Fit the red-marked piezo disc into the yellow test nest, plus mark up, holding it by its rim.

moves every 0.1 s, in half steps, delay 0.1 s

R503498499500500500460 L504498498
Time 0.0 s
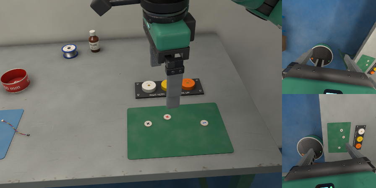C541 R507577340500600500482501598110e571559397 L478553236500600499481501598110e530512160

R504504505500500500460
R504516512500500500460e504534500
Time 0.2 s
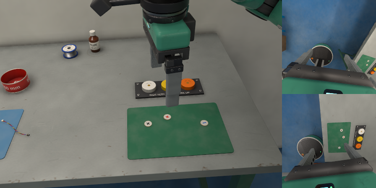C541 R507577340501600500482501598102e571559397 L478553236500600499481501598110e530512160

R505528522500500500460e512540500
R506536528500500500472e522538502
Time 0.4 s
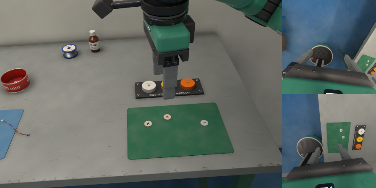C541 R507579342500600499482501598062e571563396 L478553236500600499481501598110e530512160

R507540533e528534501
R507546538e535540501
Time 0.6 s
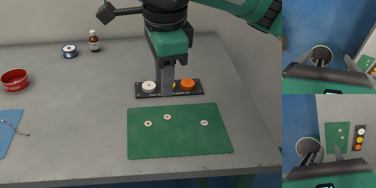C541 R508584346501600499482501598034e573567397 L478553236500600499481501598110e530513160

R508564548e542552498
R510578556e556554498
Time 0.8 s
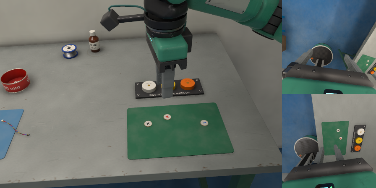C541 R508589350500600499482501598034e577572397 L478553236500600499481501598110e530512160

R510584559502500501500e562536499
R508584555e558512501
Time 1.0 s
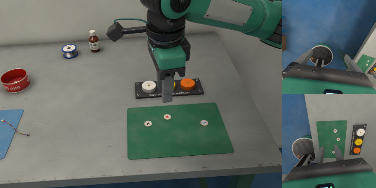C541 R509598357500600499482501598034e583578396 L478553236500600499481501598110e530512160

R508586548e552512500
R506580539502498501500e538518496
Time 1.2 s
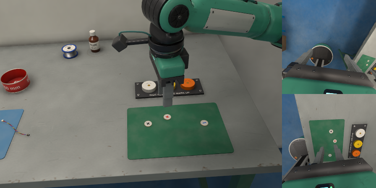C541 R510608362500600499482501598034e589580396 L478553236500600499481501598110e530512160

R506568528e529518495 L501498498
R505554518
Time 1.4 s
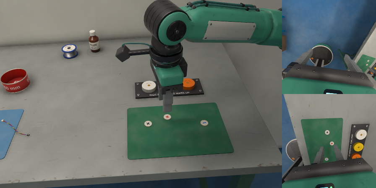C541 R510616366500600500481500598034e594582396 L478553236500600499481501598110e530512160

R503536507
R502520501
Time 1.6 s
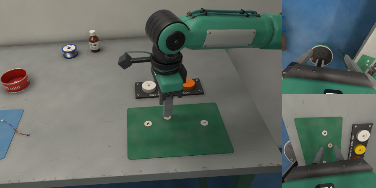C541 R511620368500600500481500598034e597584396 L478553236500600499481501598110e530512160

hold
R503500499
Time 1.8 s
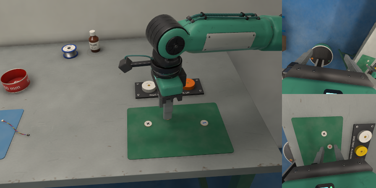C541 R510623368500600500481500598034e597584395 L478553236500600499481501598110e530512160

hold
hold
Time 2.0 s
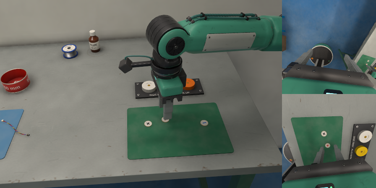C541 R511623368500600500481500598034e597585395 L478553236500600499481501598110e530512160

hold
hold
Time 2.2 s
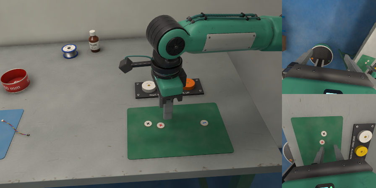C541 R511623368500600500481500598034e598585395 L478553236500600499481501598110e530512160

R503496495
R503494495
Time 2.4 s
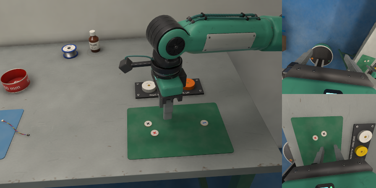C541 R511623368500600500481500598034e598585395 L478553236500600499481501598110e530512160

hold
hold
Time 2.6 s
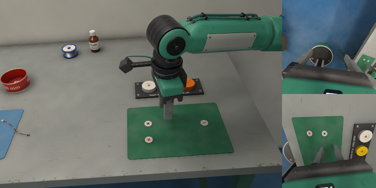C541 R511623368500600500481500598034e598585395 L478553236500600499481501598110e530512160

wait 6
R494498487
R482498472
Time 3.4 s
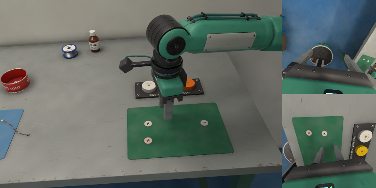C541 R511623368500600500481500598034e597585395 L478553236500600499481501598110e530512160

R466496453
R456496439
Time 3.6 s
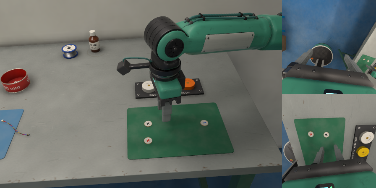C541 R509623365500600500481500598034e595583396 L478553236500600499481501598110e530512160

R454496435502502501500
R461498442
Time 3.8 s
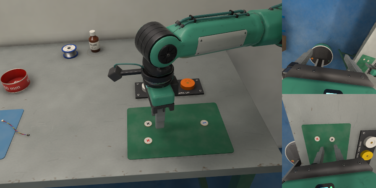C541 R504623359500600500481500598034e588577397 L478553236500600499481501598110e530512160

R474500460
R484500476
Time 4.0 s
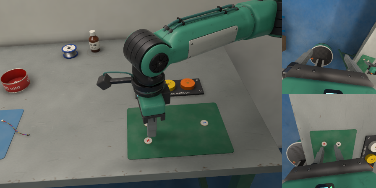C541 R499623353500600501482499598034e580569398 L478553236500600499481501598110e530512160

R494500487
hold
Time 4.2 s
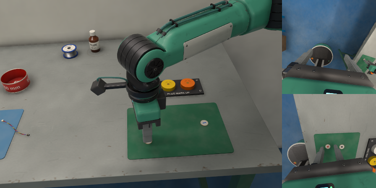C541 R497624350500600501482499598034e577565397 L478553236500600499481501598110e530512160

hold
hold
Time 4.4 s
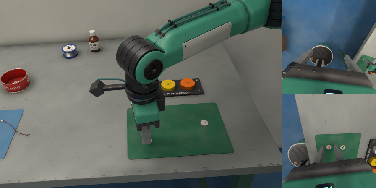C541 R497624349500600500482500598034e576565397 L478553236500600499481501598110e530512160

hold
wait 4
R503506499500500500497
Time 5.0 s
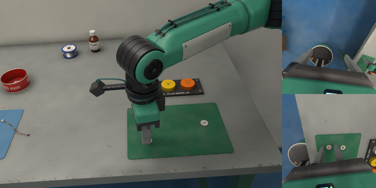C541 R497624349500600500482500598034e576565397 L478553236500600499481501598110e530512160

R504514498500500500496
R502518497
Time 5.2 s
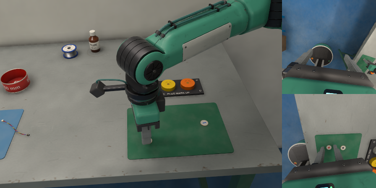C541 R497625349500600500482500598030e576565397 L478553236500600499481501598110e530512160

R502516497500500500497
R503512499
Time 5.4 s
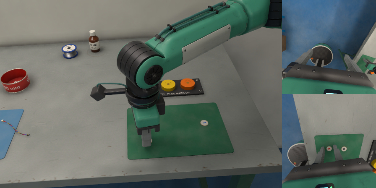C541 R497627349500600500482500598027e576564397 L478553236500600499481501598110e530512160

R503508499
R503506499
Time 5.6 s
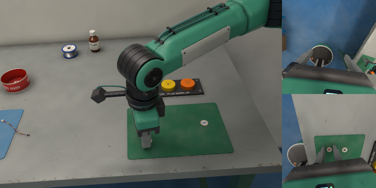C541 R497628349500600500482500598027e576564397 L478553236500600499481501598110e530512160

hold
hold
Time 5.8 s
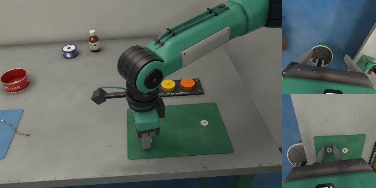C541 R497629349500600500482500598027e576564397 L478553236500600499481501598110e530512160

R503498499500500500497
R504498498500500500496
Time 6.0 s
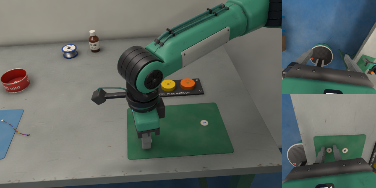C541 R497629349500600500482500598027e576564397 L478553236500600499481501598110e530512160

hold
R501498498500500500497
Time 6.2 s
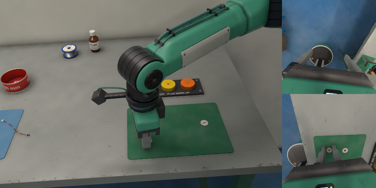C541 R497629349500600500482500598023e576564397 L478553236500600499481501598110e530512160

hold
R503498499502500501497
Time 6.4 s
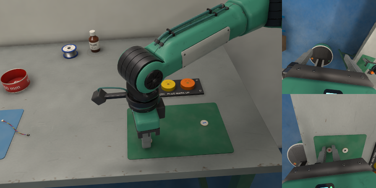C541 R497629349500600500482500598020e576564397 L478553236500600499481501598110e530512160

hold
R503498499
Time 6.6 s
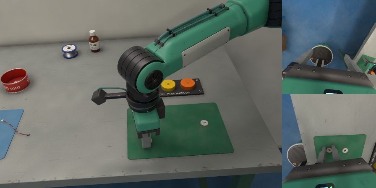C541 R497629349500600501482499598020e576564397 L478553236500600499481501598110e530512160

R503498499500500500496
R503498499500500500509
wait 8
R504486505499500502500
R508470514498500506500
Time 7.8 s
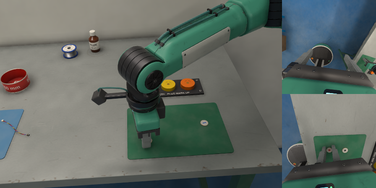C541 R497629349500600500482500598020e576564397 L478553236500600499481501598110e530512160

R515458536499500509500e551554502
R524456560498498511500e566568497
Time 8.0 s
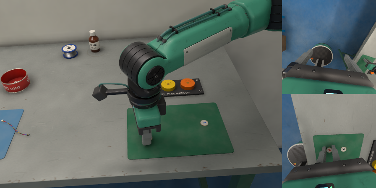C541 R498627351498600500482500598020e579568398 L478553236500600499481501598110e530512160

R528462579497498512500e579578491
R532470591498500515500e582580483
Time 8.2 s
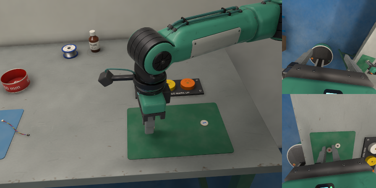C541 R500622357494600499482500598020e586576397 L478553236500600499481501598110e530512160

R534480600498500518500e578570478
R536488601499500516500
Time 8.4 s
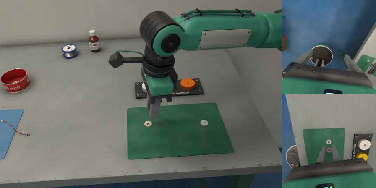C541 R503619366488599497481501598020e595585395 L478553236500600499481501598110e530512160

R534492600498500515500
R533496597499500513500
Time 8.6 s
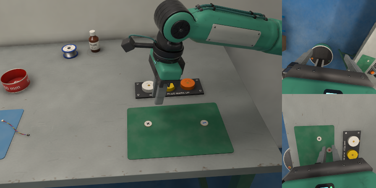C541 R506618377482598496481500598020e603591393 L478553236500600499481501598110e530513160

R530502583499500509500
R524504567501500506500
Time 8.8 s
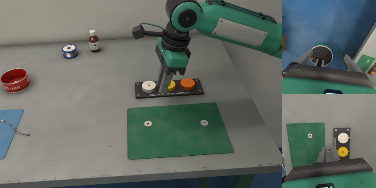C541 R510617387477597495481501598020e609596390 L478553236500600499481501598110e530512160

R515506543501500503500
R510508525
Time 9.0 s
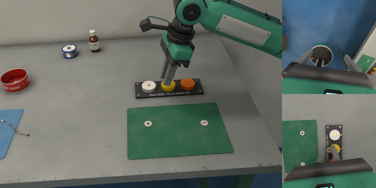C541 R512618395475597495481500598020e612598389 L478553236500600499481501598110e530512160

R505504510
R503500502
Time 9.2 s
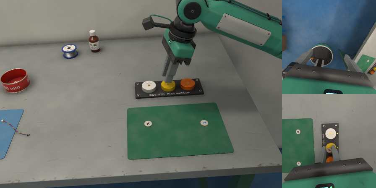C541 R513619398475597495481500598020e613599388 L478553236500600499481501598110e530512160

hold
hold
hold
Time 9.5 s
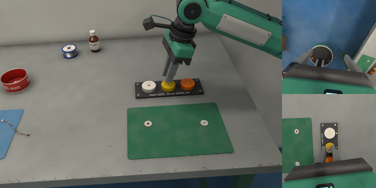C541 R513619398475597495481500598020e613599388 L478553236500600499481501598110e530512160

hold
R501496498
hold
hold
R501498498
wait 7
R501502498
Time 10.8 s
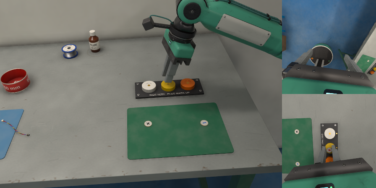C541 R513619398475597495481500598020e613599388 L478553236500600499481501598110e530512160

R500508500
R502514501
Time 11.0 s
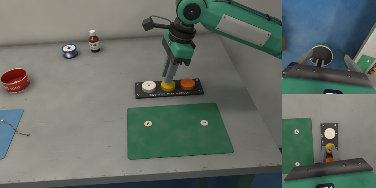C541 R513620398475597495481500598020e613599388 L478553236500600499481501598110e530512160

R502514501e504496500
R502512501
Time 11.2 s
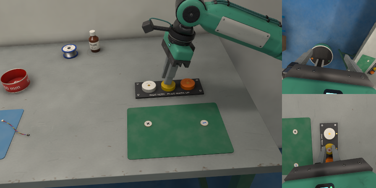C541 R513621399475597495481500598020e613599388 L478553236500600499481501598110e530512160

R501508498
R503506499
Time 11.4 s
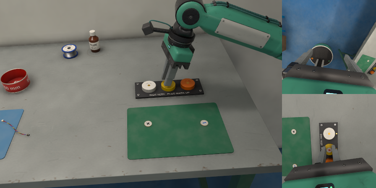C541 R513623399475597495481500598020e614599388 L478553236500600499481501598110e530512160

hold
R506500499
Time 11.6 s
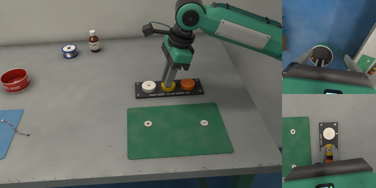C541 R513624399475597495481500598020e614599388 L478553236500600499481501598110e530512160

hold
R506498499
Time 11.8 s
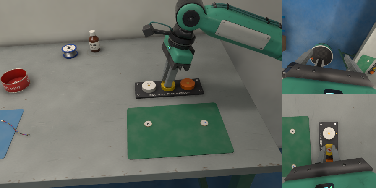C541 R513624399475597495481500598020e614599388 L478553236500600499481501598110e530512160

hold
R503498499503500492500
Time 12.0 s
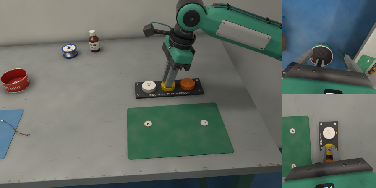C541 R513624399474597495481500598020e614599388 L478553236500600499481501598110e530512160

R503500499503500483500
R503500499505500482500
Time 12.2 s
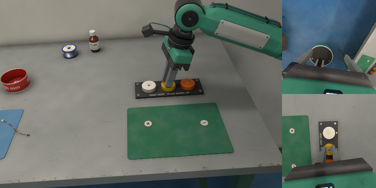C541 R513624399478597496481500598020e614599388 L478553236500600499481501598110e530512160

R501500498503500483500
R501500498502502489500
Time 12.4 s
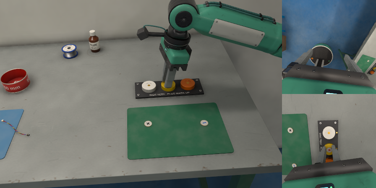C541 R513625399485599497481500598020e611595390 L478553236500600499481501598110e530512160

hold
hold
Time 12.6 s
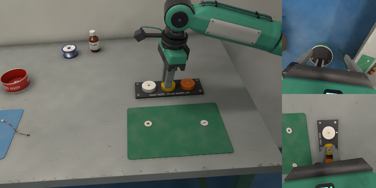C541 R513625399488599498482500598020e609593391 L478553236500600499481501598110e530512160

R503498499502500501510
R503498499502500501508
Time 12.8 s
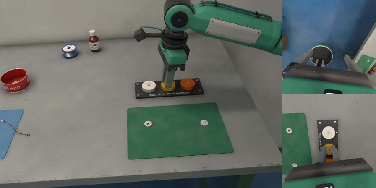C541 R513625399488599498482500598020e609593391 L478553236500600499481501598110e530512160

hold
hold
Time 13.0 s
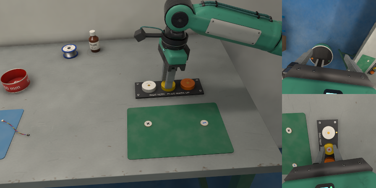C541 R513625399488599498482500598028e609593391 L478553236500600499481501598110e530512160

R501498498500500500504
R501494498
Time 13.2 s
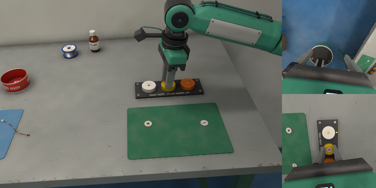C541 R513625399488599498482499598028e609594391 L478553236500600499481501598110e530512160

R502486497499498502519
R502466497
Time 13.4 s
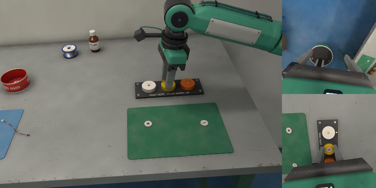C541 R513624399488599498482500598042e609593391 L478553236500600499481501598110e530512160

R502450497500500500500
R501434498
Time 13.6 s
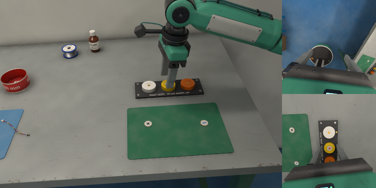C541 R513621399488599498481500598050e609593391 L478553236500600499481501598110e530512160

R503430499
R503438499
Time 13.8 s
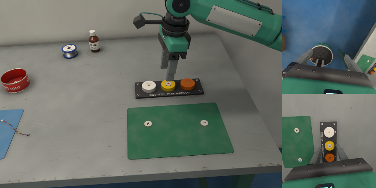C541 R513616399488599498482500598050e607592392 L478553236500600499481501598110e530512160

R501452498
R501470498
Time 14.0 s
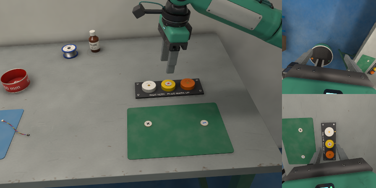C541 R513608399488599498482500598050e605590393 L478553236500600499481501598110e530512160

R503484499e497486505
Re501490503
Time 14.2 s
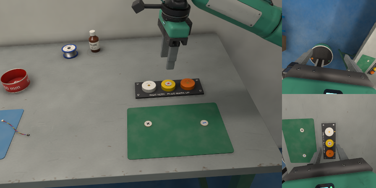C541 R513605399488599498482500598050e604590393 L478553236500600499481501598110e530512160

R503496499
hold
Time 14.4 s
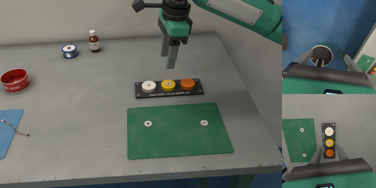C541 R513605399488599498482500598050e604588394 L478553236500600499481501598110e530512160

hold
hold
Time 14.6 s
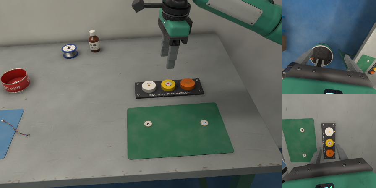C541 R513605399488599498482500598050e604589394 L478553236500600499481501598110e530512160

hold
hold
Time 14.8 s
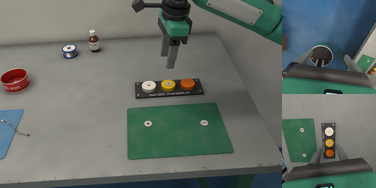C541 R513605399488599498482500598050e604589394 L478553236500600499481501598110e530512160

hold
hold
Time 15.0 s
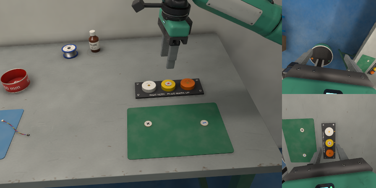C541 R513605399488599498482500598050e604589394 L478553236500600499481501598110e530512160

hold
hold
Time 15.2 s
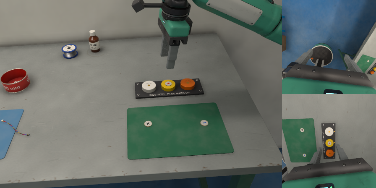C541 R513605399488599498482500598050e604589394 L478553236500600499481501598110e530512160

done
